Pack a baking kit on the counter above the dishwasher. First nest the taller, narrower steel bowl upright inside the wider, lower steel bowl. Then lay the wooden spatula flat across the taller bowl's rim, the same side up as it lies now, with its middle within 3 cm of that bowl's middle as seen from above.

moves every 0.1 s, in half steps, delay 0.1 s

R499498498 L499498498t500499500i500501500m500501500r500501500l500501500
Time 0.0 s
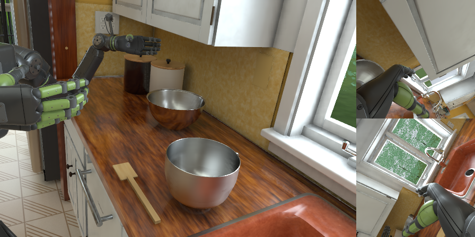C524 R448538371526488596596508475096t515488623i521606624m504606625r487607622l472604602e363594303 L473542526548482414413496451096t515512623i521394624m504394625r487393622l472396602e391616539

L507500488506500498500t500489501i500512501m500512500r500512500l500509505
L520504472514502495500i500513501
L537508451524502493500t500485501i500514501m500512500r500512500
L552512431535502491500t500487500i500512500m500512500r500512500l501510504
L556518416541504489500t500487500i500512500m500512500r500512500l501511502
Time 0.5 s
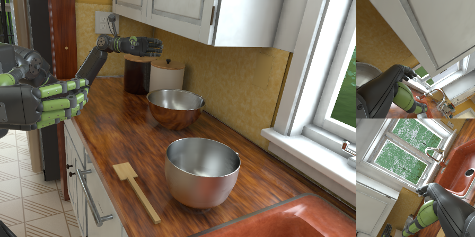C524 R448537371526488596596508475096t515488623i521606624m504606625r487607622l472604602e363594303 L479544518547492412412505452075t515498624i521409626m504407625r487406622l472405607e393614540

L558520410544504490500t500488500i500510500m500512500r500512500l500512502
L554522408545504489500t500499500i500499500m500501500r500506500l500506500
L550524406547502487500t500490499i500504499m500502499r500506500l500504500
L544526405547502487500t500497500i500504500m500505500r500504500l500504500
L541528400547504487500i500505500m500505500r500504500
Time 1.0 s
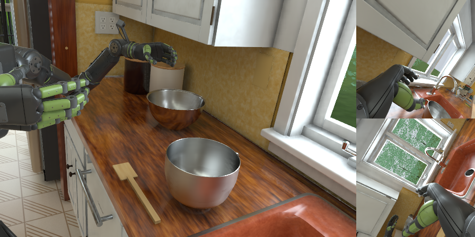C524 R448537371526488596596508475096t515488623i521606624m504606625r487607622l472604602e363594303 L494551494545524414413533464051t515485624i521419625m504417625r488420622l473418609e400605545

L534530400547504487500t500500501i500503500m500504500
L527530402546504486500t500492499i500504499
L520532402544504487500t500500499i500501500
L516536399547502487500t500492499i500505500m500503500
L511538396549502486500t500504500i500498500m500501500
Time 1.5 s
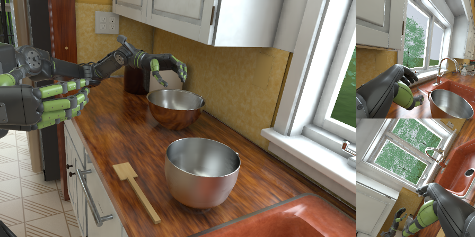C524 R448538370526488596596508475096t515488623i521606624m504606625r487607622l472604602e363594303 L503562468546554430417553486041t515480624i521425625m504422625r488423622l472421609e413589547

L505540393547504487500
L496542394547504487500i500497500
R496498501 L488542397547504487500
L482542399544504487500
L478544404541504489500
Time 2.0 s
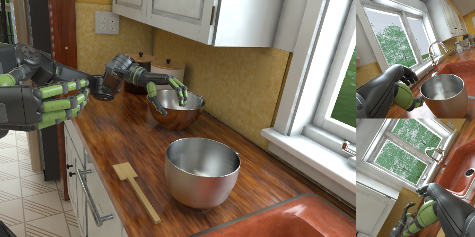C524 R448538370526488596596508475096t515488623i521606624m504606625r487607622l472604602e363594303 L504575441552574457423563515044t515483624i521424625m504423625r488423622l472421609e434595528

L478538421535504491500
L482528445526502492500
L488516467515502494500
L494506487
hold
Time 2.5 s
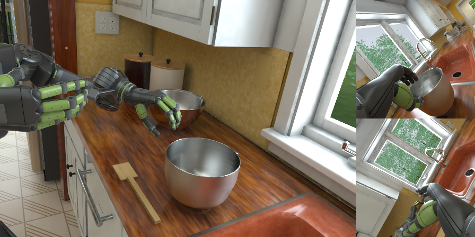C524 R448538370526488596596508475096t515488623i521606624m504606625r487607622l472604602e363594303 L500583425557579475428562532044t515483624i521424625m504423625r488423622l472421609e443598511

hold
hold
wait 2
L498498504
hold
hold
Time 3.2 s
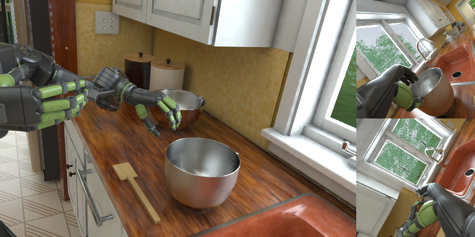C524 R448538370526488596596508475096t515488623i521606624m504606625r487607622l472604602e363594303 L500583425557579475428562532044t515483624i521424625m504423625r488423622l472421609e443599511

L497498502
hold
L498500501t500497500i500503500m500503500r500503500l500503500
L505516494t500493500m500501500
L513534487t500497500m500503500
L514544485t500491499i500504500
L509544489t500501500i500499500m500499500
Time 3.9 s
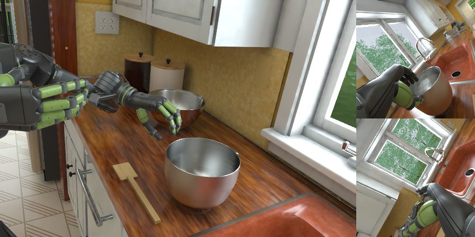C524 R448538370526488596596508475096t515488623i521606624m504606625r487607622l472604602e363594303 L502587424556579475428562532037t515478624i521426625m504425625r488426622l472424609e442601510

L505540494t500494499i500503500m500501500
L503534498t500504501i500499500e491512504
L501532502m500501500
L501528502t500505501
L501518502
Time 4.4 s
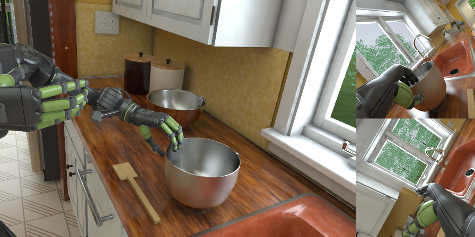C524 R448538370526488596596508475096t515488623i521606624m504606625r487607622l472604602e363594303 L504598422557579475428562532035t515477624i521428625m504427625r488426622l472424609e439605510

hold
hold
Lt500495500i500504500m500504500r500505500l500504500
hold
Lt500495500i500504500m500504500r500505500l500504500
Lt500496500i500504500m500504500r500505500l500505500
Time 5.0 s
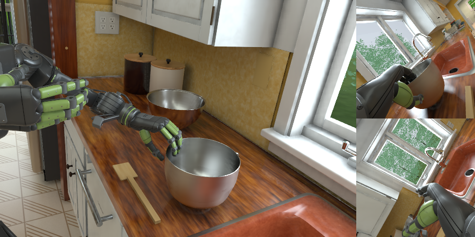C524 R448538370526488596596508475096t515488623i521606624m504606625r487607622l472604602e363594303 L504601422557579475428562532032t515476624i521430625m504429625r488430622l472427609e438606510

Lt500496500i500504500m500504500r500505500l500500499
Lt500496500i500504500m500504500r500505500l500499500
L497498502t500496500i500504500m500504500r500505500
R497498502 Lt500496500i500504500m500504500r500505500
Lt500496500i500504500m500504500r500505500
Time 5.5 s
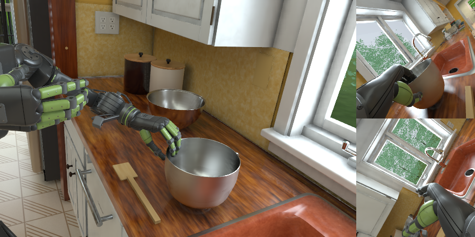C524 R448538370526488596596508475096t515488623i521606624m504606625r487607622l472604602e363594303 L504601421556579475428562533020t515471624i521436625m504435625r488437622l472427609e438606510

Lt500496500i500504500m500504500r500505500
Lt500496500i500504500m500504500r500505500
Lt499496500i500499500m500504500r500506500
Lt499495500i500499500m500504500r500501499
Lt499500500m500504500
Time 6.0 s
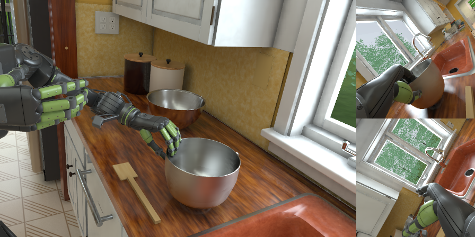C524 R448538370526488596596508475096t515488623i521606624m504606625r487607622l472604602e363594303 L504600421557579475428562532010t515465625i521439626m504442625r487443623l472427610e438606510

Lm500505500
Lt500502499m500505500
Lt500498500i500501500m499500500r500501500
Lt501485495i500507498m500502498r500502499
Lt503473489i499514495m500505496r500503499l500501500
Lt505466483i499518493m501509495r501506498l501502500
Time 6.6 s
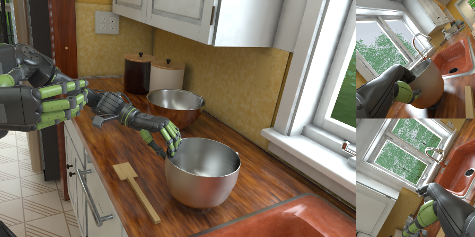C524 R448538370526488596596508475096t515488623i521606624m504606625r487607622l472604602e363594303 L504601421556579475428562532005t515463624i521440625m504445625r487442622l472427610e438606510

Lt504468484m501510495
Lt504470485i500514495r501506498l500503500
Lt503476490i500509497m500507497r500504498l500501500
Lt502479491i500508498m500506497
Ll500502500
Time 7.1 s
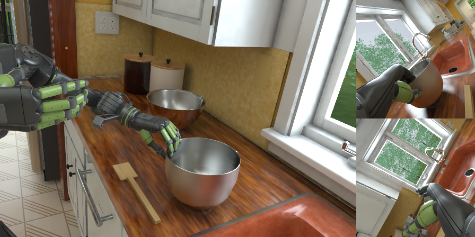C524 R448538370526488596596508475096t515488623i521606624m504606625r487607622l472604602e363594303 L504601422556579475428561533002t515461624i521443624m504446625r487444621l472429610e438606510

hold
hold
L497494502
L497492502
hold
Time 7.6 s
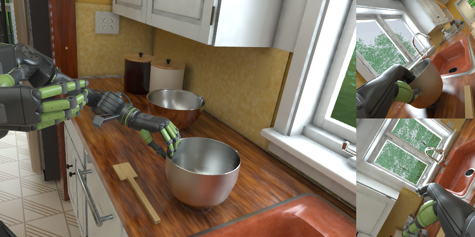C524 R448538370526488596596508475096t515488623i521606624m504606625r487607622l472604602e363594303 L504601421556579475428561533002t515461624i521441625m504446625r487444621l472430610e439606510

hold
hold
L497476502
L497458502
L497442502t502476489i499511495r501503499l501502499
L497436502t502472487i499516494
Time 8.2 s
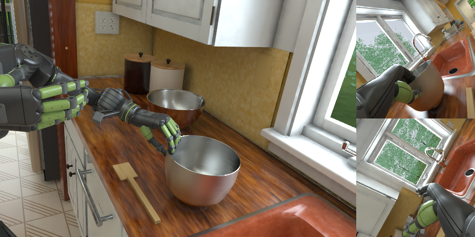C524 R448538370526488596596508475096t515488623i521606624m504606625r487607622l472604602e363594303 L504597422555580475427561533004t516463624i521439625m504447625r487444621l472430610e440604510

L497438502t502469485i499518493m501506496r501503499
L497452502t502468484m501507496r500504499l500501500
L497472502498500494500
Lm500507496
hold
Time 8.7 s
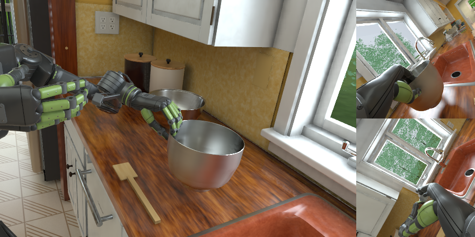C524 R448538370526488596596508475096t515488623i521606624m504606625r487607622l472604602e363594303 L504585422556579475428561532002t516461624i519441624m505447625r488445621l473432609e444599508

Lr501505498
hold
hold
hold
L498496501
hold
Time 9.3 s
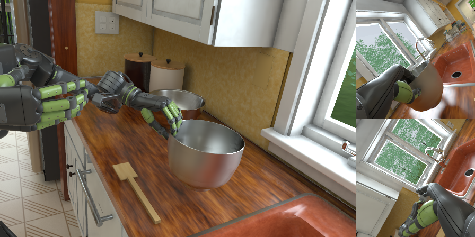C524 R448538370526488596596508475096t515488623i521606624m504606625r487607622l472604602e363594303 L504585422556579475428561532002t516461624i519441624m504447625r488446621l473432609e444599508

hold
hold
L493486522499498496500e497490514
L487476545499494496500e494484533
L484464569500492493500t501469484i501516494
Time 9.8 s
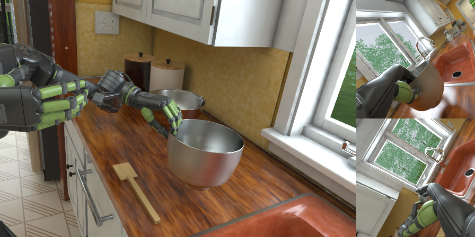C524 R448538370526488596596508475096t515488623i521606624m504606625r487607622l472604602e363594303 L504584424556579476427561532003t516462624i519441624m504447625r488445622l473432609e444599509

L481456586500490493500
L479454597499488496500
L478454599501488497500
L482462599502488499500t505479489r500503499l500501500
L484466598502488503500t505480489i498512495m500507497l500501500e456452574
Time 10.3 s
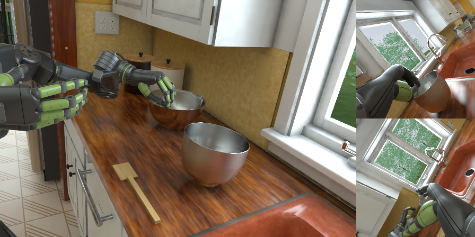C524 R448538370526488596596508475096t515488623i521606624m504606625r487607622l472604602e363594303 L499573448561577481427563525000t514450619i522445623m504447624r488450620l473432609e438592526

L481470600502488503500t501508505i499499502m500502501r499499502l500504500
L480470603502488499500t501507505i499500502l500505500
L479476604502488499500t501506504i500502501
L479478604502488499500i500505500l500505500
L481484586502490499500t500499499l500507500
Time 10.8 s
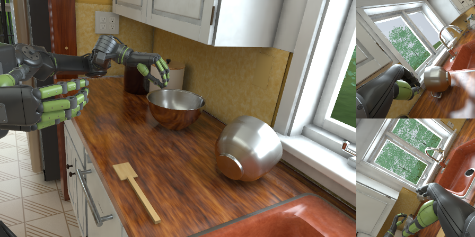C524 R448538370526488596596508475096t515488623i521606624m504606625r487607622l472604602e363594303 L494566476562578489424563517000t515457624i521444626m504449625r487449622l472437609e420577547

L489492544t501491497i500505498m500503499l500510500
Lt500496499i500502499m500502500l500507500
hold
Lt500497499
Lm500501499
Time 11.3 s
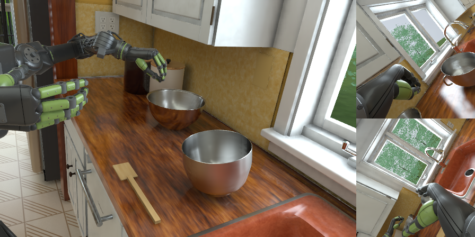C524 R448538370526488596596508475096t515488623i521606624m504606625r487607622l472604602e363594303 L492564484562578492424563515000t515456624i521445626m504449626r487449622l472447609e404561556

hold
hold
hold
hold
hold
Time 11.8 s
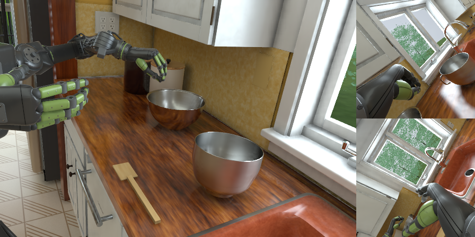C524 R448538370526488596596508475096t515488623i521606624m504606625r487607622l472604602e363594303 L492564484562578492424563515000t515456624i521445626m504449625r487449622l472447609e404561556

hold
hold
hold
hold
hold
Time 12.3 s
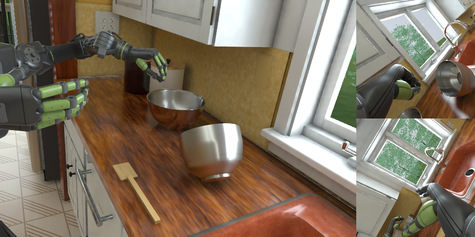C524 R448538370526488596596508475096t515488623i521606624m504606625r487607622l472604602e363594303 L492565484562578492424563515000t515456624i521445626m504449625r487449622l472447609e404561556

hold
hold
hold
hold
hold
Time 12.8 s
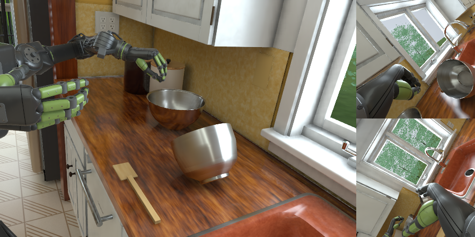C524 R448538370526488596596508475096t515488623i521606624m504606625r487607622l472604602e363594303 L492565484562578492424563515000t515456624i521445626m504449625r487449622l472447609e404561556

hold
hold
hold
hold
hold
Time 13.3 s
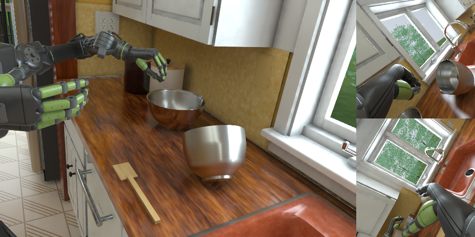C524 R448538370526488596596508475096t515488623i521606624m504606625r487607622l472604602e363594303 L492565484562578492424563515000t515456624i521445626m504449625r487449622l472447609e404561556

L504502488493494500500
L514506474484488501500t500501500i500499499m500498500r500497501l500497501
L524514460478480503500t500513501i500489501m500489501r500488501l499489501
L531520450472472505500t500520501i500484500m500478501r500476501l499481501
L533522439467470505500t500525500i500481500m500482500r500481500l500479499
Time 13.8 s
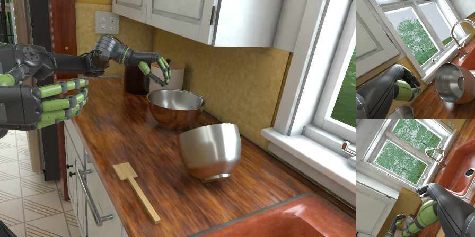C524 R448538371526488596596508475096t515488623i521606624m504606625r487607622l472604602e363594303 L496567478562578488422562498004t515461624i521440626m504444626r487442622l472441610e417577549

L533522434465468505500m500488499r501489499
L529524437463468503500m500492499r500494499l501492499
L528528438463468503500
L529530439465468505500l501498500
L529532439465468505500
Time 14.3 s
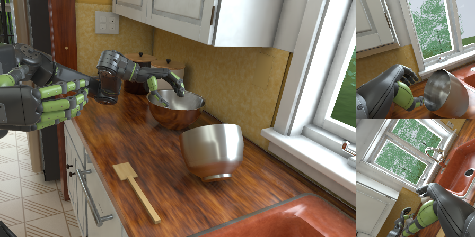C524 R448538370526488596596508475096t515488623i521606624m504606625r487607622l472604602e363594303 L506574461563575481426551456043t515483624i521424625m504424625r487424622l472422609e438596521

L527532443466470504500
L522530451471472503500
L516524463478478503500e511512442
L509516474485486503500
L503506491491494501500
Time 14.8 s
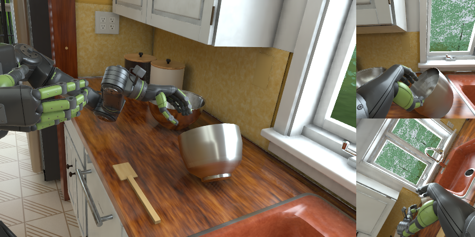C524 R448538370526488596596508475096t515488623i521606624m504606625r487607622l472604602e363594303 L512582447566572477439533428044t515483624i521424625m504423625r487423622l473421609e445603498

hold
hold
hold
hold
hold
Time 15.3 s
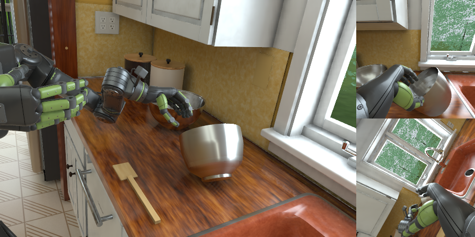C524 R448538370526488596596508475096t515488623i521606624m504606625r487607622l472604602e363594303 L513583446566571476440531426044t515483624i521424625m504423625r487423622l473421609e445604496

L498516497498498494500t500497500i500502500m500501500r500503500l500503500
L500534493496496491500t501489499i499506499m500503500
L501538487496496491500t500496500i500503500m500501500
L504534485497498492500t501488498i500506499m500504499
L508530483t499504500i500498500m500501500
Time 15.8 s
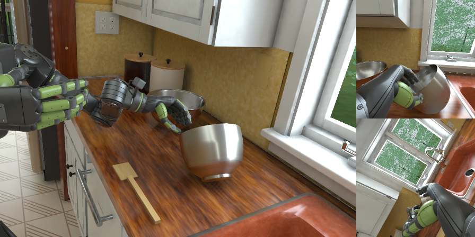C524 R448538370526488596596508475096t515488623i521606624m504606625r487607622l472604602e363594303 L514589444570567476444533424034t516476624i521428625m504425625r487426622l473424609e442608496

L508526480i500498500
L507522481
L506520484t500503501
hold
L501502497
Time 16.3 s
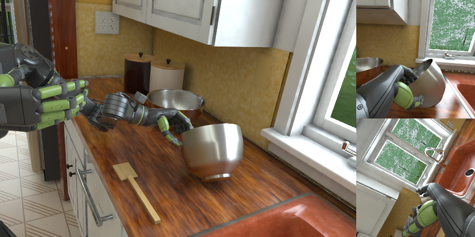C524 R448538370526488596596508475096t515488623i521606624m504606625r487607622l472604602e363594303 L516596439571566476444533424038t515480624i521427625m504426625r487426622l473424609e441611493

L499498503
Lt500495500i500504500m500505500r500505500l500505500
hold
Lt500495500i500504500m500505500r500506500l500505500
Lt500496500i500504500m500505500r500506500l500505500
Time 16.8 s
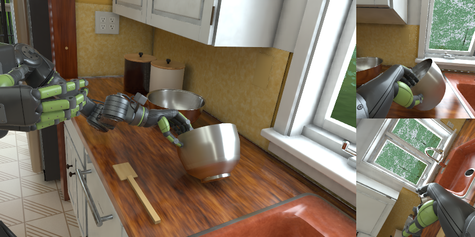C524 R448538370526488596596508475096t515488623i521606624m504606625r487607622l472604602e363594303 L516597439571566476444533424030t515476624i521430625m504431625r487430622l473428609e441611492

Lt500496500i500504500m500505500r500506500l500505500
Lt500496500i500504500m500505500r500506500l500500499
Lt500496500i500504500m500505500r500506500l500498500
Lt500496500i500504500m500505500r500506500
Lt500496500i500504500m500505500r500506500
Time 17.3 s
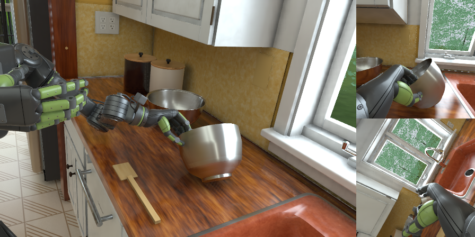C524 R448538370526488596596508475096t515488623i521606624m504606625r487607622l472604602e363594303 L516597439571566476444533424018t515470624i521436625m504438625r487439622l473430609e441611492

Lt500498500i500504500m500505500r500506500
Lt500501500i500504500m500505500r500506500
Li500504500m500505500r500505500
Li500505500m500505500
Li500505500m500505500r500501499
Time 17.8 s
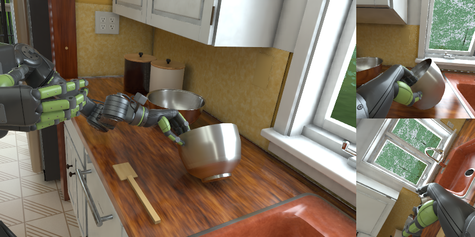C524 R448538370526488596596508475096t515488623i521606624m504606625r487607622l472604602e363594303 L516597439571566476444533424011t515470625i521442625m504445625r487447622l472430609e441611492

Li500505500
Li500505500
Lt500492498i500503499m500501499r500501499
Lt502479493i499509496m500504497r501502499l500501500
Lt503467486i499514492m501507495r501504499l500502500
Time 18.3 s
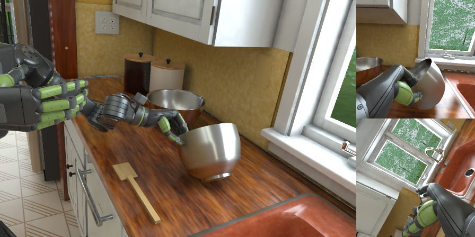C524 R448538370526488596596508475096t515488623i521606624m504606625r487607622l472604602e363594303 L516597439571566476444533424006t515469624i521447626m504450625r487447621l472430609e441611493

Lt503467485i499516492m501507496r501505498
Lm501507497l501502500
Lr501505498l501502500
hold
Ll500502500
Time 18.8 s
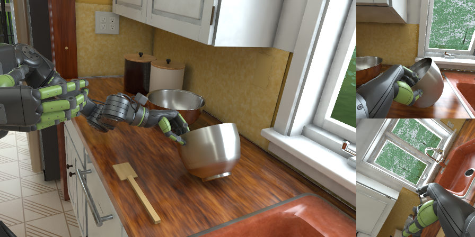C524 R448538370526488596596508475096t515488623i521606624m504606625r487607622l472604602e363594303 L516597439570567475443532424000t519466624i527449624m505453624r488449621l473432609e441612492

hold
L497494502i492515493l500502500
L497494502
L497492502t499469486i492516492l500502500e505494504
hold
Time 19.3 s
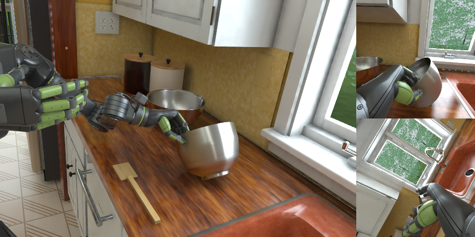C524 R448538370526488596596508475096t515488623i521606624m504606625r487607622l472604602e363594303 L516597439570567476443532424000t519465623i527449624m505453623r488450621l473435609e441611492

hold
Lt499471486i496518491l500502500
hold
hold
L496496505507504500500i499518491m500506496r500502499l500502500
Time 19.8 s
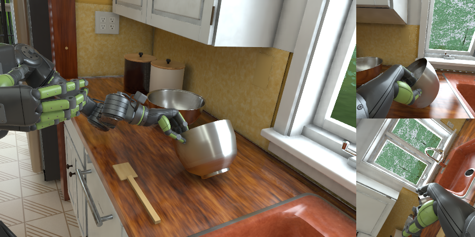C524 R448538370526488596596508475096t515488623i521606624m504606625r487607622l472604602e363594303 L516596439571566476444532424000t517463623i521447625m505453624r489451620l472437609e441611493

L495494506514508500500
L493490507520512501500
L491490508526516502500i501517492l500502500
L490490510530518501500
L491490511530518499500
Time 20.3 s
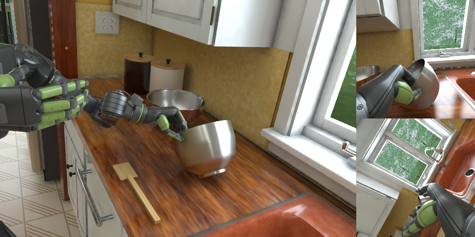C524 R448538370526488596596508475096t515488623i521606624m504606625r487607622l472604602e363594303 L515596440567571479435543437000t518463623i519447625m505453623r488452620l472440609e442609497

L492492510532520498500t498473487i501518491l501502499
L493496512532520498500e501476538
L493496512531520496500
L493496512529522497500
L492494513530522499500
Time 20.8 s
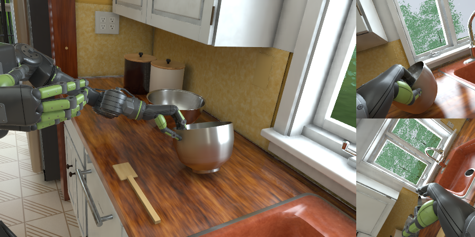C524 R448538370526488596596508475096t515488623i521606624m504606625r487607622l472604602e363594303 L513596443564576488426557464000t518463623i518446625m505454623r488453619l473442608e442604506

L492496513530522499500
L493498512528524498500t497473488i502520491
L495502511528524498500
L496502512526522499500
L497502509523520499500t496473487r500503498
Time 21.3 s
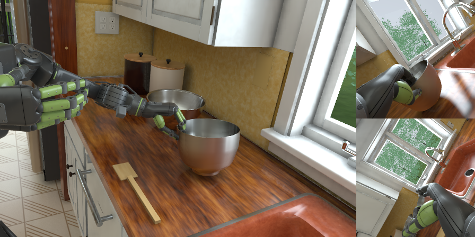C524 R448538370526488596596508475096t515488623i521606624m504606625r487607622l472604602e363594303 L512597446560580495420560496000t517463623i520447624m505453624r488450621l473442608e440599516

L496498508518516498500i499517492r501506497
L496496505513512498500
L498496504508506497500
L497496502t496472487i497515493
hold
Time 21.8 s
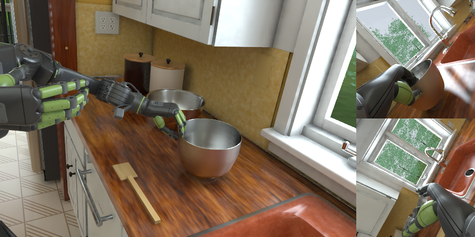C524 R448538370526488596596508475096t515488623i521606624m504606625r487607622l472604602e363594303 L512598448558581498419558513000t517465623i523448624m505453624r488449621l473440609e439595522

hold
Li500517492r501507496
hold
L497496499
L498496497
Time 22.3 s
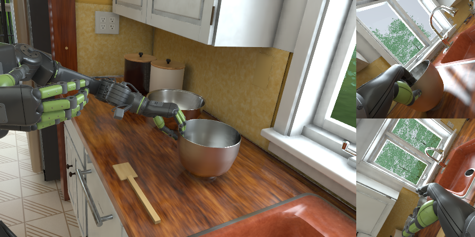C524 R448538370526488596596508475096t515488623i521606624m504606625r487607622l472604602e363594303 L512598448558581498419558512000t516465623i518447624m505453624r488450621l473441609e439595522

L499496498501500494500
hold
hold
hold
L496498501500500500500t498485495i501509497m500503499r500503498l501500500
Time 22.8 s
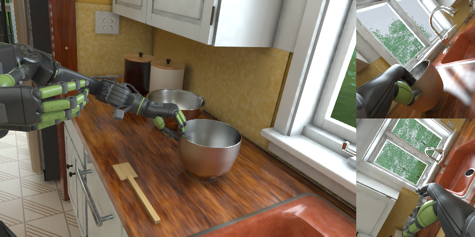C524 R448538370526488596596508475096t515488623i521606624m504606625r487607622l472604602e363594303 L512599447559581499420559512000t516465623i518447624m505453624r488450621l473441609e439595521

Lt500501500i500501500m500501500r500500501l500499500
Lt500502500i500498500m500498500r500498500l500498500
Lt500504500i499496500m500496500r500496500l499496500
Lt500507500i500492500m501487500r500488500l500493500
Lt499508500i501492500m500488500r500489500l500495500
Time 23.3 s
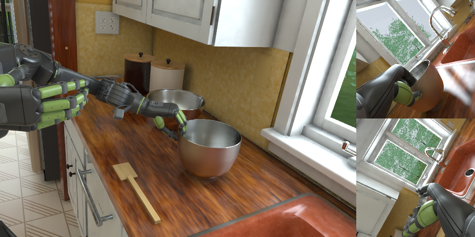C524 R448538370526488596596508475096t515488623i521606624m504606625r487607622l472604602e363594303 L512598447559581498420558512006t516468623i518443625m505449624r488447621l472438609e439595521

L498500501t499504500m499491500r500490500
Lt499499501m499494501l500499500
L499502503497500499500i501499501
L499506503493498497500i502499501m499497501
L498508504492498496500
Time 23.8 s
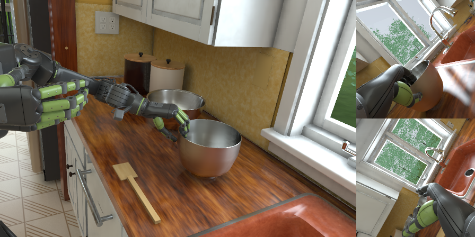C524 R448538370526488596596508475096t515488623i521606624m504606625r487607622l472604602e363594303 L512599447559581498420559511020t515471624i519436625m505437625r488435621l473434609e439596521

L498508504492498496500e495504506
L499506503493498497500
hold
L498498501
hold
Lt500494500i500506500m500505500r500504500l500504501
hold
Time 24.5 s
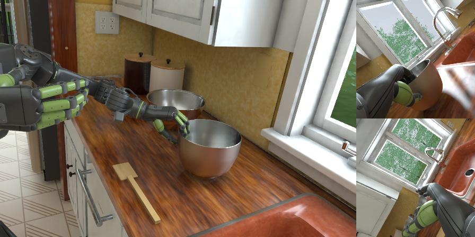C524 R448538370526488596596508475096t515488623i521606624m504606625r487607622l472604602e363594303 L513601448561579494421561507020t515471625i521436626m504436625r488435621l473434609e437597523

Li500506500m500505500l500504500
Lt500500499i500502499m500505500r500504500
Lm500505500r500504500l500501500
Lm500505500r500504500
Lm500505500r500504500
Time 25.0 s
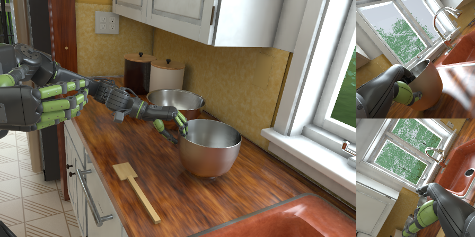C524 R448538370526488596596508475096t515488623i521606624m504606625r487607622l472604602e363594303 L513601448561579494421561507012t515470625i521441625m504443625r488441621l472437609e437597523

Li500499500m500501500r500505500l500501500
Lt501486496i500506498m500502498l500502499
Lt503474490i499513495m501504496l500503499
Lt504466485i499517493m501507496
Lt504469486
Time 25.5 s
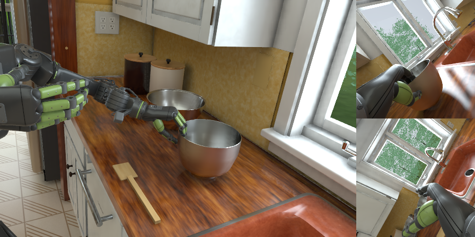C524 R448538370526488596596508475096t515488623i521606624m504606625r487607622l472604602e363594303 L512601448561579494421561507005t515466623i521443624m504448623r488447621l472438609e437597523

Lr500501500l501503499
Lt502472487m500505498r500502500
Li500514495
Lm500505497
Lr500505498
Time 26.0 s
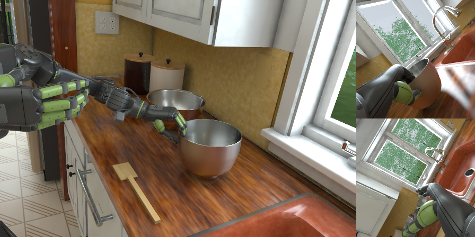C524 R448538370526488596596508475096t515488623i521606624m504606625r487607622l472604602e363594303 L513602448560580494420560507000t517463623i521445623m504451623r488448622l473439609e437597523

hold
hold
L497490502
Lt500472487l500501500
hold
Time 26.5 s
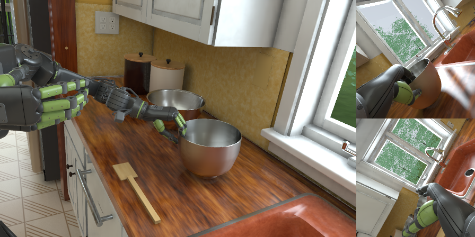C524 R448538370526488596596508475096t515488623i521606624m504606625r487607622l472604602e363594303 L513601448560580494420560507000t517463623i522445624m504451623r487449621l473439608e437597523

hold
L497476499
L497456499
L497440499
L496434501501500494500
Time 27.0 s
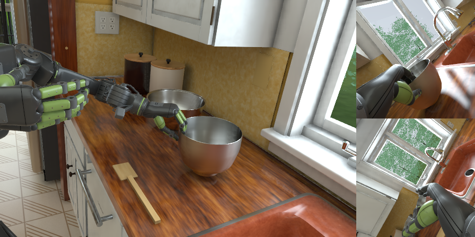C524 R448538370526488596596508475096t515488623i521606624m504606625r487607622l472604602e363594303 L513597448560580494420560507000t517463623i522445624m504451623r487449621l473439609e438595522

L496442501
L496456501500500493500t499472487r501504498l500502500
L498474501
L498486501501500494500
hold
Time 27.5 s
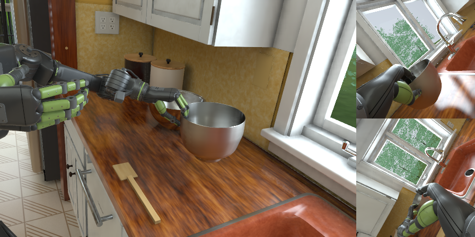C524 R448538370526488596596508475096t515488623i521606624m504606625r487607622l472604602e363594303 L513586448561579494421561507000t516463623i522445624m504451623r487449621l473439609e441591521

hold
L496494501
Lt498472487i498512495m501505497r501505497l500503500
L496496501
L496498501
hold
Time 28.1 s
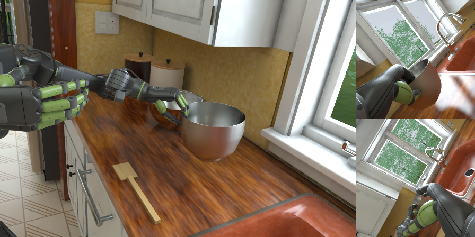C524 R448538370526488596596508475096t515488623i521606624m504606625r487607622l472604602e363594303 L513586448561579494421561507001t516463623i520445624m505451623r488450621l472440609e441591521

L496494501501500494500i501514495l501503499
hold
hold
L491480518
L484464537501498497500t497472486i498512494l499501500e490476528
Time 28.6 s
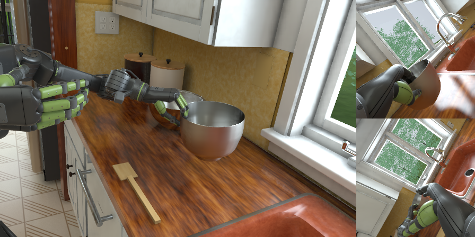C524 R448538370526488596596508475096t515488623i521606624m504606625r487607622l472604602e363594303 L512586448561579494421562507001t516464623i522445624m505452622r488450621l473441609e441592521

L476446557501496497500e483462546
L472438572
L468436585501496497500
L466440588t497472487i501513495l501503499
L464448592502496499500
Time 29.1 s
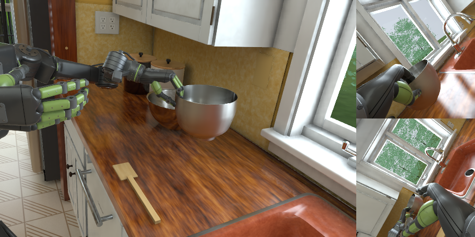C524 R448538370526488596596508475096t515488623i521606624m504606625r487607622l472604602e363594303 L507574464561579496421561505000t516463623i519445623m505451623r488450621l472441609e435582534

L461458596
L462468601502496499500
L460476602i499512496m499505497l500501500
L458486601501496497500
L458492601e349390535
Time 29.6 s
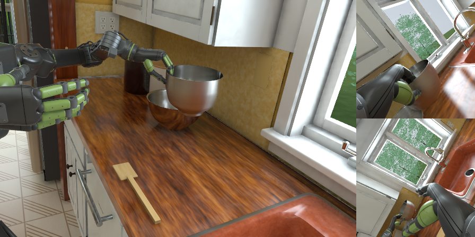C524 R448538371526488596596508475096t515488623i521606624m504606625r487607622l472604602e363594303 L497565490559581497419559503000t516464623i522445624m505451622r488450620l473441609e409565554

L459496600503496498500e358408512
L460496602502496499500e375428493
L463500598
L465496591501498497500
L471496571
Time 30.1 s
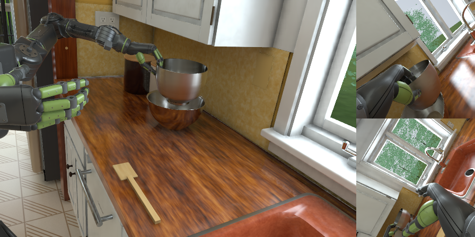C524 R448538371526488596596508475096t515488623i521606624m504606625r487607622l472604602e363594303 L487566518558582499418558500001t515464623i522445624m503452622r488450621l473441609e373541557

L479496548502498496500
L489494522
hold
L498492497
hold
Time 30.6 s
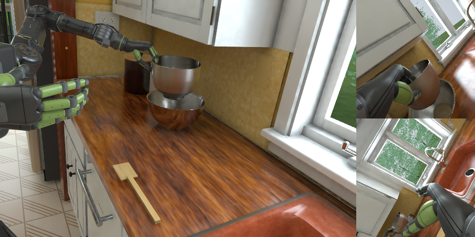C524 R448538371526488596596508475096t515488623i521606624m504606625r487607622l472604602e363594303 L482567529558582500418558499001t515464623i522445624m503452622r488450620l473441609e363536554

Li498512494m501505496r501504498l499502500
hold
L498492497
Lt498472487i500512495m501506496r501503498l500503499
L498492497
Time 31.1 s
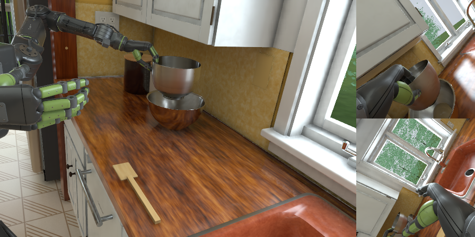C524 R448538371526488596596508475096t515488623i521606624m504606625r487607622l472604602e363594303 L483567529558582500418558499001t515464623i519445624m503451622r488450620l472441610e363536554

hold
hold
L499512496501500497500r500502499
L500534493498500497500
L502548492
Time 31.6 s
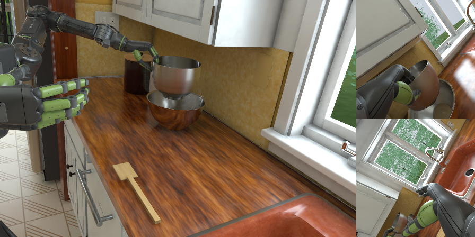C524 R448538371526488596596508475096t515488623i521606624m504606625r487607622l472604602e363594303 L483568529557582500418557499000t515463623i520445624m503451622r489450620l472442609e364537554

L501550494499500496500
L498552497
L496550498
L496538498
L496526498
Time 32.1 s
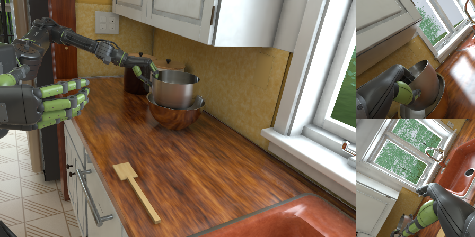C524 R448538371526488596596508475096t515488623i521606624m504606625r487607622l472604602e363594303 L484584528557582498418557498000t515463623i520444624m503451622r488450620l472442609e366549558

L496518498
L498518497
L498516497
L496516498
L496514498t497473487m502507496
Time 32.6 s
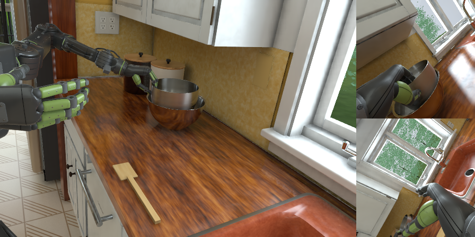C524 R448538371526488596596508475096t515488623i521606624m504606625r487607622l472604602e363594303 L484592527557582498418557498000t515463623i520444624m503451622r488450620l472442609e367554559

L496514498
hold
L496496498
hold
hold
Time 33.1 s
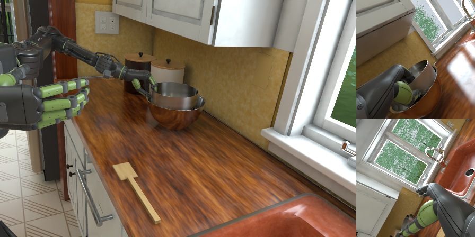C524 R448538371526488596596508475096t515488623i521606624m504606625r487607622l472604602e363594303 L484596528557582499418557498000t515463623i520444624m506451622r488450620l472443609e368557559

hold
hold
L497496499500500500500t498486495i500506498m500503498r500501500
Lt499500500i500501500m500501500r500501500l500501500
L498494497t500502500i500498500m500498500r500498500l500498500
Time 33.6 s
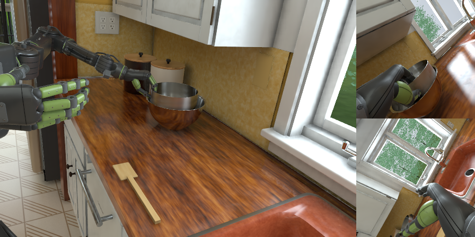C524 R448538371526488596596508475096t515488623i521606624m504606625r487607622l472604602e363594303 L484596528556583498417556497001t515463623i520444624m506451622r488450620l472443609e368556559

Lt499504500i500497500m500496500r500496500l499495500
Li500496500m500495500r500494500l500494500
Lt499502500
Li500499500m500494501r500493500l500495500
Lt500501500i501500500m500493501r500493501l500497500
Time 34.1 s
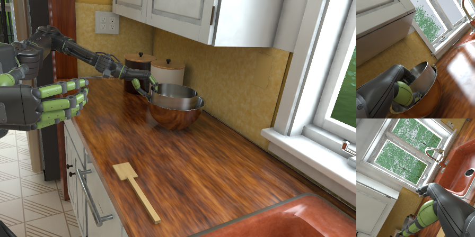C524 R448538371526488596596508475096t515488623i521606624m504606625r487607622l472604602e363594303 L483595527557582498418557498010t515468623i520439624m506446623r488445620l472437609e368556559

L498490501t500501501i501499501m499493502r499493501
L498474501m499495502
L499460498t500503501i501497501m499495502r499496501l500498500
L496454498i500497500m499496501
L489448498r500498500
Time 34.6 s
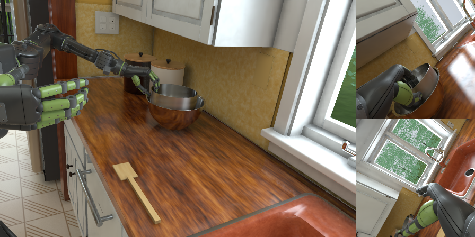C524 R448538371526488596596508475096t515488623i521606624m504606625r487607622l472604602e363594303 L483591528557582499418557498017t514470624i521437625m505438625r487436621l472434609e367553559

L477444499i500499500
L470448499
L472458497t501500500
L482474498
L492488498
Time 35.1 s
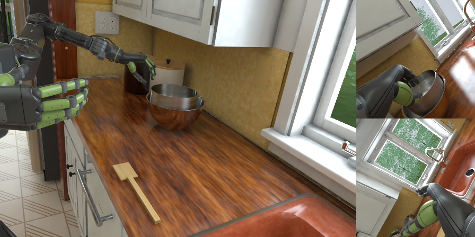C524 R448537371526488596596508475096t515488623i521606624m504606625r487607622l472604602e363594303 L478578527557582499418557498022t514472625i521435625m504435626r487434621l472433609e360544556

hold
hold
hold
hold
L500498500
L501500502
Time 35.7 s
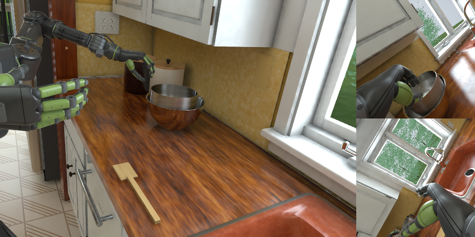C524 R448538371526488596596508475096t515488623i521606624m504606625r487607622l472604602e363594303 L477576527557582499418557498022t515472625i521435625m504435626r487434621l472433609e359543555

hold
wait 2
Lt500501500i500498500m500500499
Lt499509501i499488502m500507494r500504498l501501500
Lt499524502i497473502m501519477r501518485l504512495
Lt500534500i495465499m502521461r503527463l507527479
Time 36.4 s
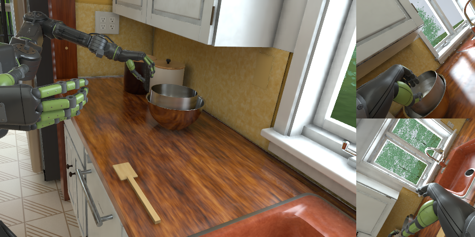C524 R448538371526488596596508475096t515488623i521606624m504606625r487607622l472604602e363594303 L477577528557582499418557498024t515473625i521432626m504436624r487435621l472433609e359543555

Lt501530497i495472496m502513458r503520452l506528460
Lt501520496i498484496m500503472r502507461l502516461
Li499495498m501501490l500502473
Lm500500496r500500496l500499491
Lr500500498l501501497
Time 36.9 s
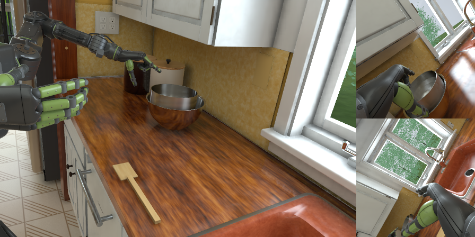C524 R448538371526488596596508475096t515488623i521606624m504606625r487607622l472604602e363594303 L477577528557582499418557498070t515511623i516396624m506456576r491460568l478462565e359543555

Ll501500497
Ll500499497
hold
hold
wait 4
L499502481505510497500t500492502i500507502
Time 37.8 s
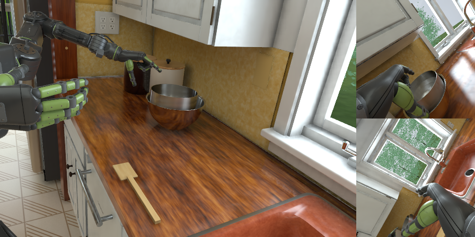C524 R448538371526488596596508475096t515488623i521606624m504606625r487607622l472604602e363594303 L477577528557582499418557498071t515512623i516395624m506456575r491460566l479461560e359543555

L499504460510522493500t500483502i500518502
L501508437514534488500t500483501
L500512422518542483500t500488500i500512500
L500516415521546481500t500490500i500510500
L500518415521548481500t500487500i500511500
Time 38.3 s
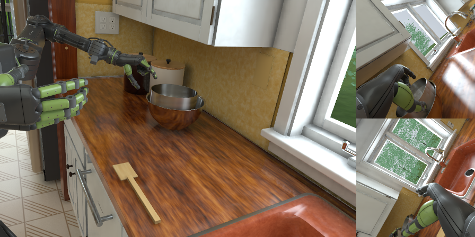C524 R448538371526488596596508475096t515488623i521606624m504606625r487607622l472604602e363594303 L478579515563577493425563522045t515495624i516413626m506456575r491460566l479461560e362547557

L500520415522548483500t500497500i499500500
L500524415522548483500t500489499i500508499m500500498r500500499l500500499
L500526418519548482500t500498500i500504500m500500499r499500500
L501526420519550482500i500505500m501500500
L501530420522550483500t500496499i500506499m500500501
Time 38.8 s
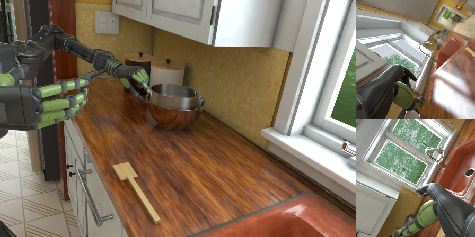C524 R448538371526488596596508475096t515488623i521606624m504606625r487607622l472604602e363594303 L478585492569569478456564562027t515482624i515424625m506456573r490460566l478461559e374555560

L502532421522548483500t501483497i502517496m500500498r500499498l501500498
L501534420521548481500t500496499i500505499m499500500r501500500l501500500
L501536420519548482500t499504501i499495501m500500501
L502536424519548482500t499509502r500500501
L502538424521548481500l500500501
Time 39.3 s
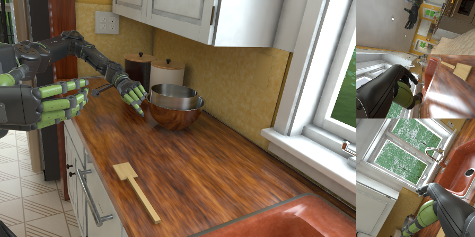C524 R448538371526488596596508475096t515488623i521606624m504606625r487607622l472604602e363594303 L479594470566563460501553585017t515476623i516431624m506457573r490460565l479461559e395559558

L502540424522548483500
L502540424522548483500i500499500
L503542426521548481500
L501544427521548481500
L501546427521548481500
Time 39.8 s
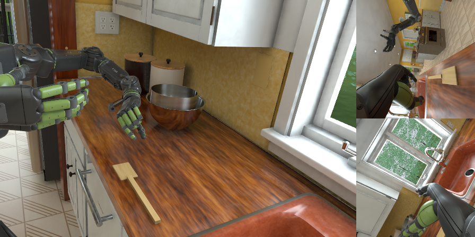C524 R448538371526488596596508475096t515488623i521606624m504606625r487607622l472604602e363594303 L480605449555563445547531583026t515482625i515425625m506456574r490460566l479461560e418573549

L501546427521546481500
L501546430521546481500
L501544437520542484500
L502534450515534487500
L501522466510522490500
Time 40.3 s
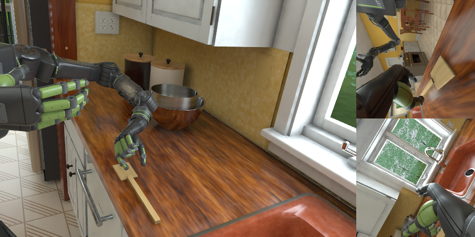C524 R448538370526488596596508475096t515488623i521606624m504606625r487607622l472604602e363594303 L481619429540567437581506558026t515482625i515425625m506456574r490460566l479461560e438582531

L499510484507510496500
L498502497
L497498502500500500500
hold
L498500501t500494500i500505500
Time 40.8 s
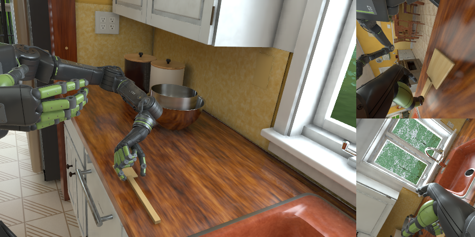C524 R448538370526488596596508475096t515488623i521606624m504606625r487607622l472604602e363594303 L481622425536568437587500549026t515482625i515425625m506456574r490460566l479461560e442583524

L498512504
L497526507i500505500
L497528507t500496499i500504499m500500499
L497522502t501491498i501509498m500500497r500500498l500500498
L497518499t500500499i500501500m499500500r500500501l501500500
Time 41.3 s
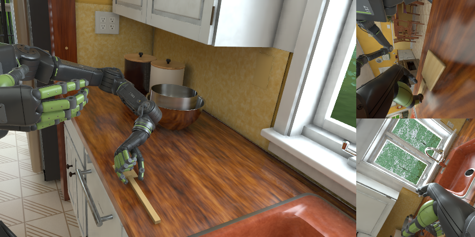C524 R448538370526488596596508475096t515488623i521606624m504606625r487607622l472604602e363594303 L481627425536568437587500549017t515476625i515430625m506457574r490460566l479461560e441585524

L498514501t500502501m500500501r500500501l500500501
L498508501r500500501l500500501
Lt500503501
L498504501500502500500t501502500i500497501
Lt502502500
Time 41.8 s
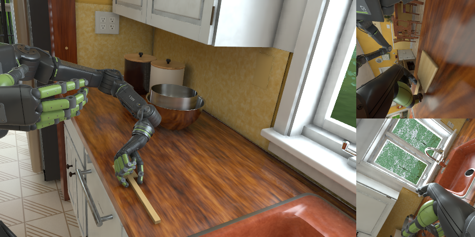C524 R448538370526488596596508475096t515488623i521606624m504606625r487607622l472604602e363594303 L481630425536568436587500550014t514474625i515433625m506457574r490460566l479461560e441586524

Lt502502500i500496501
Lt501495500i500503500
Li500504500
Li500505500
Lt501495500i500505500
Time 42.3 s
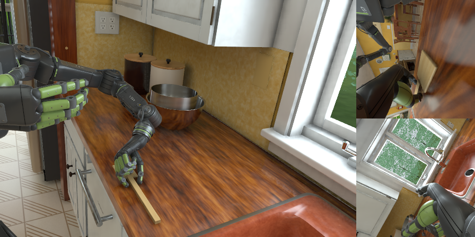C524 R448538370526488596596508475096t515488623i521606624m504606625r487607622l472604602e363594303 L481630425536568436587500549012t514472624i515433625m506457574r490460566l479461560e441586524

Lt501495500i501506500
L498504501i501507500
Lt501495500i501507500
Lt501495500i501509499
Li501510499
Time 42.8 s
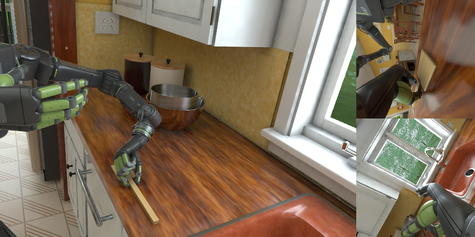C524 R448538370526488596596508475096t515488623i521606624m504606625r487607622l472604602e363594303 L480629425535568435587501549005t515466625i515437627m506457574r490460566l479461560e441586524

Lt500498499i501508498
Lt501492497i502513496m500500498r500500498l500500499
Lt502486495i503518493m500500497r500500497l501500497
Lt502483494i503520493
L499504503m500500497r500500497l501499497
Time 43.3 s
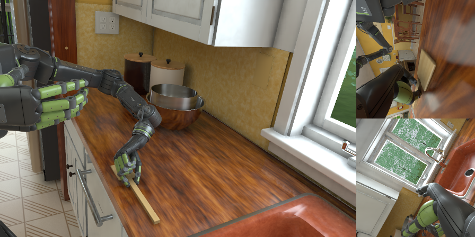C524 R448538370526488596596508475096t515488623i521606624m504606625r487607622l472604602e363594303 L480629425535568435587501549002t515465624i515439626m506456572r490460564l479461558e441586524

L499502503m500500497r500500497l501500497
L499494503m500500497
L499486503m500500497r500500497l500500498
L498476501t501487496i503516494m500500497l500500498e506482501
L498468501t501492498i502511497m500500497r500499497l500500498
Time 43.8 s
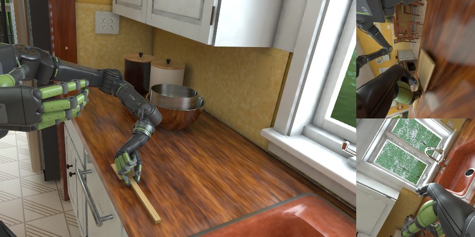C524 R448538370526488596596508475096t515488623i521606624m504606625r487607622l472604602e363594303 L481628425536568436587500549002t515465624i515440626m507456568r490460560l479460554e441586524

L498458501t501493498i502510497m500500497l500499498
L498450501i501509497
L498454501t501491497m500499498r499499499
L498464501r499498499l500499500
L497480499
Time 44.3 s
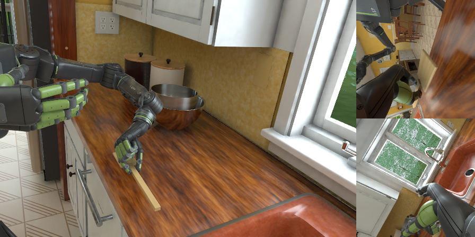C524 R448538370526488596596508475096t515488623i521606624m504606625r487607622l472604602e363594303 L481617426536568436587500549004t515466624i515440626m507455564r490459557l479459552e442580525

hold
hold
L498498501
L498496504500498500500
L501484516500492500500
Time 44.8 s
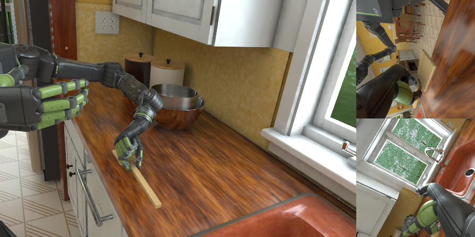C524 R448538370526488596596508475096t515488623i521606624m504606625r487607622l472604602e363594303 L481616425536568436587500549004t515466624i515440626m507455564r490458557l478459552e442579525

L502470532500486500500
L506452552500476500500
L507440568500470500500
L510430575498466501500
L510430575498464501500
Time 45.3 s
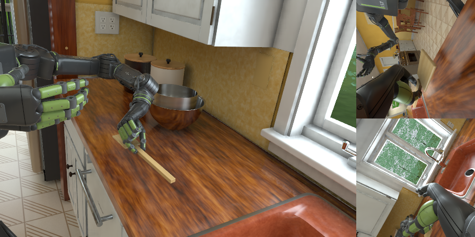C524 R448538370526488596596508475096t515488623i521606624m504606625r487607622l472604602e363594303 L483605438547568444576500565004t515466624i515440626m507455564r490458557l478459552e436574535

L511432577500464500500
L511436580500464500500t501489497i502511497
L511442584498464501500t501488496i502512496l500500499
L512448586498462501500t501491498i501509498
L515456589500462500500
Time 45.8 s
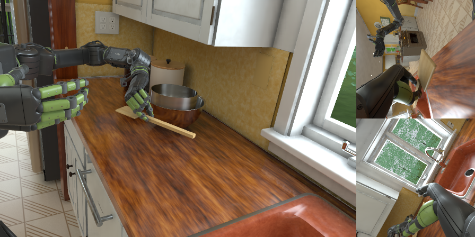C524 R448538370526488596596508475096t515488623i521606624m504606625r487607622l472604602e363594303 L486588461563568463549502587003t515466624i516440626m507455564r490457557l478459552e420565549

L514462592500462500500l501500501
L516470595500462500500i502510497
L517480597500462500500
L517488597500462500500
L516494598501464502500
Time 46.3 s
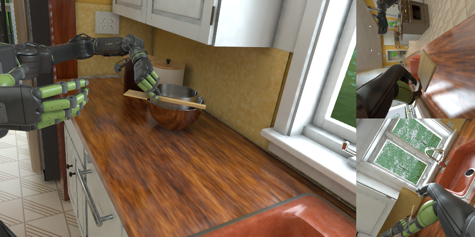C524 R448538371526488596596508475096t515488623i521606624m504606625r487607622l472604602e363594303 L491581487572568487516503599004t515466625i516440626m507455564r490457557l479459552e404562556

L516500598501464502500
L517504600500464500500e461496510
L516504598500464500500e464500508
L517502597500464500500
L517502593500466500500
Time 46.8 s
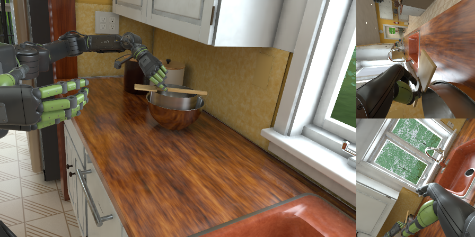C524 R448538371526488596596508475096t515488623i521606624m504606625r487607622l472604602e363594303 L496581515572569511482503598004t515466625i516440626m507455564r490457557l479459552e392560559

L515502586500468500500
L512502567500474500500
L508500543500482500500
L503498519
hold
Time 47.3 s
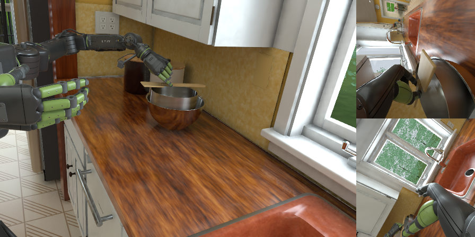C524 R448538371526488596596508475096t515488623i521606624m504606625r487607622l472604602e363594303 L500583534567570527460504591004t515466625i516440626m507455564r490457557l479459552e388559559

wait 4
L496496498
hold
hold
Lt502491497i500509497
hold
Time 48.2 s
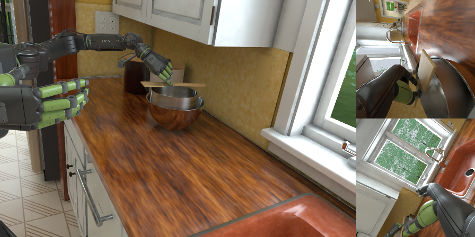C524 R448538371526488596596508475096t515488623i521606624m504606625r487607622l472604602e363594303 L500583534567569527460504591004t515466625i516440626m507455564r490457557l479459552e388559559

L498498497
L496502498499498498500
L495508496499494498500
L493510497498494497500
L495510496499494496500
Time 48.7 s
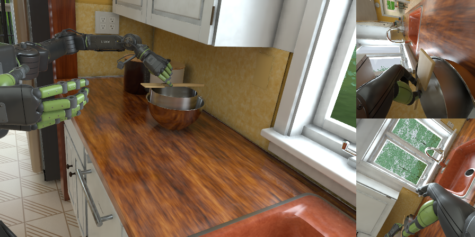C524 R448538371526488596596508475096t515488623i521606624m504606625r487607622l472604602e363594303 L499584534567569528458504591004t516466624i515440626m507455564r490457557l479459552e387559560

L496508498
L496506498499496498500
L496504498
L496500498499498498500
hold
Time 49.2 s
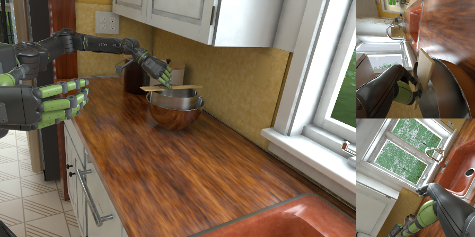C524 R448538371526488596596508475096t515488623i521606624m504606625r487607622l472604602e363594303 L499586534567568530455506589004t516466624i515440626m507455564r490457557l479459552e385558560

hold
hold
hold
hold
L498498501
hold
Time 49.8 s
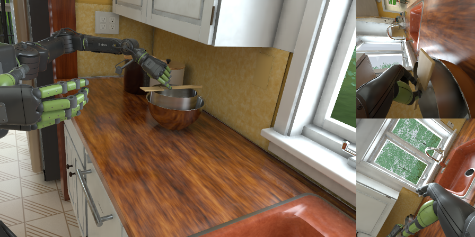C524 R448538371526488596596508475096t515488623i521606624m504606625r487607622l472604602e363594303 L499586534567568530454507589004t516466624i515440626m507455564r490457557l479459552e385558560

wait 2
L499498498t500491497i502509497
L499500498t500493498i501507498
Lt500498500i500502500
Lt500501500i499499500
Lt500503500i499497500
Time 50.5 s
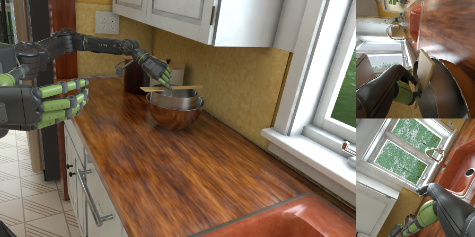C524 R448538371526488596596508475096t515488623i521606624m504606625r487607622l472604602e363594303 L499587534567568530454507589004t515466624i515439626m507455564r490457557l479459552e385558560

Lt500505500i499495500
Lt500512500i500488499m500499503r500500502l500501503
Lt500508500i500492499m500501507r501503504
Lm500501504r500503504
Lm500502507r500501502l501502503
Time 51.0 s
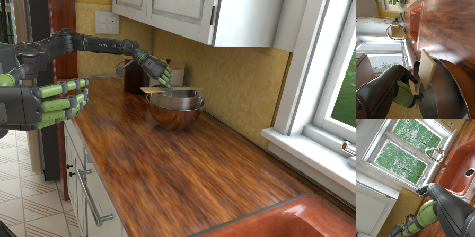C524 R448538371526488596596508475096t515488623i521606624m504606625r487607622l472604602e363594303 L499587534567568530454507589019t515476625i515429626m507455567r490458559l478460554e385558560

Li500501500m500500502r500500502l501502503
L497496499t500504500i500497500m500500502r500500502
L494484499502506503500m499500502r500500502l500500502
L491472497503510505500m499500502r500500502
L473470492502508503500m500500502r500500502l500500501
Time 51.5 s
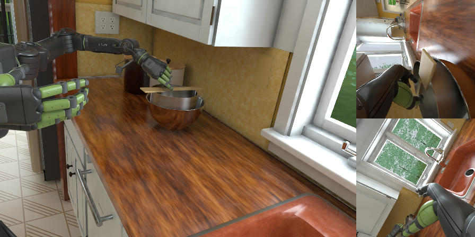C524 R448538371526488596596508475096t515488623i521606624m504606625r487607622l472604602e363594303 L499586534567568529455506589023t515479624i515427626m507456572r490460563l479462558e385558560

L451476488502506503500m500500501r500500502l500500501e463504503
L428482486r500500502
L416488482t500505500i500495500
L412488480t500517500i500483500
L412486480t500525500i500475500
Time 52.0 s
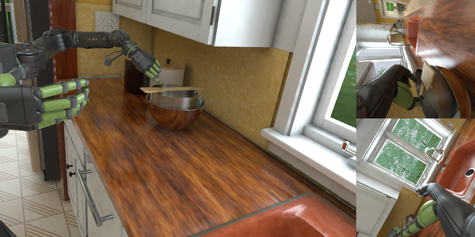C524 R448538371526488596596508475096t515488623i521606624m504606625r487607622l472604602e363594303 L485581531567569527460503591026t515481624i515425626m506457574r490460566l478461559e374557560

L414484481t500523500i500477499
L417480481t500518498i500484497e423508482
L420478482t500509498e428514479
L424480484e428514476
L441484487e445512479
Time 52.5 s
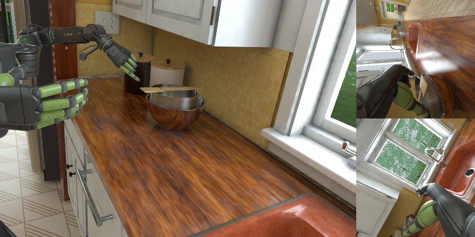C524 R448537371526488596596508475096t515488623i521606624m504606625r487607622l472604602e363594303 L462577526567569527460503591069t515511623i515397625m506457574r490460566l478461559e352558555

L460488491
L482494495
L496498498
hold
hold
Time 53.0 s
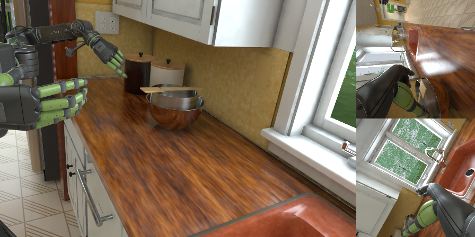C524 R448537371526488596596508475096t515488623i521606624m504606625r487607622l472604602e363594303 L452574524567569527460503591070t515512623i515397625m506457574r490460566l478461559e343560552

hold
hold
hold
L502498499
hold
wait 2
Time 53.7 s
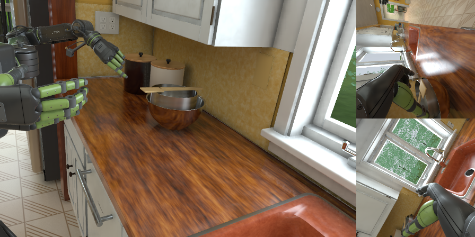C524 R448537371526488596596508475096t515488623i521606624m504606625r487607622l472604602e363594303 L452574524567569527460503591070t515512623i515397625m506457574r490460566l478461559e343559552

hold
hold
hold
hold
hold
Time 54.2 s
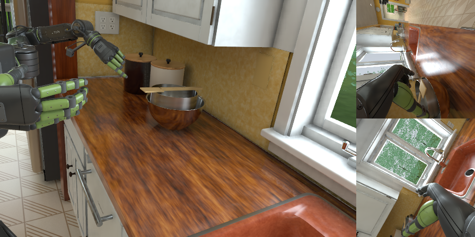C524 R448537371526488596596508475096t515488623i521606624m504606625r487607622l472604602e363594303 L452574524567569527460503591070t515512623i515397625m506457574r490460566l478461559e343559552

hold
hold
hold
hold
hold
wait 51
done
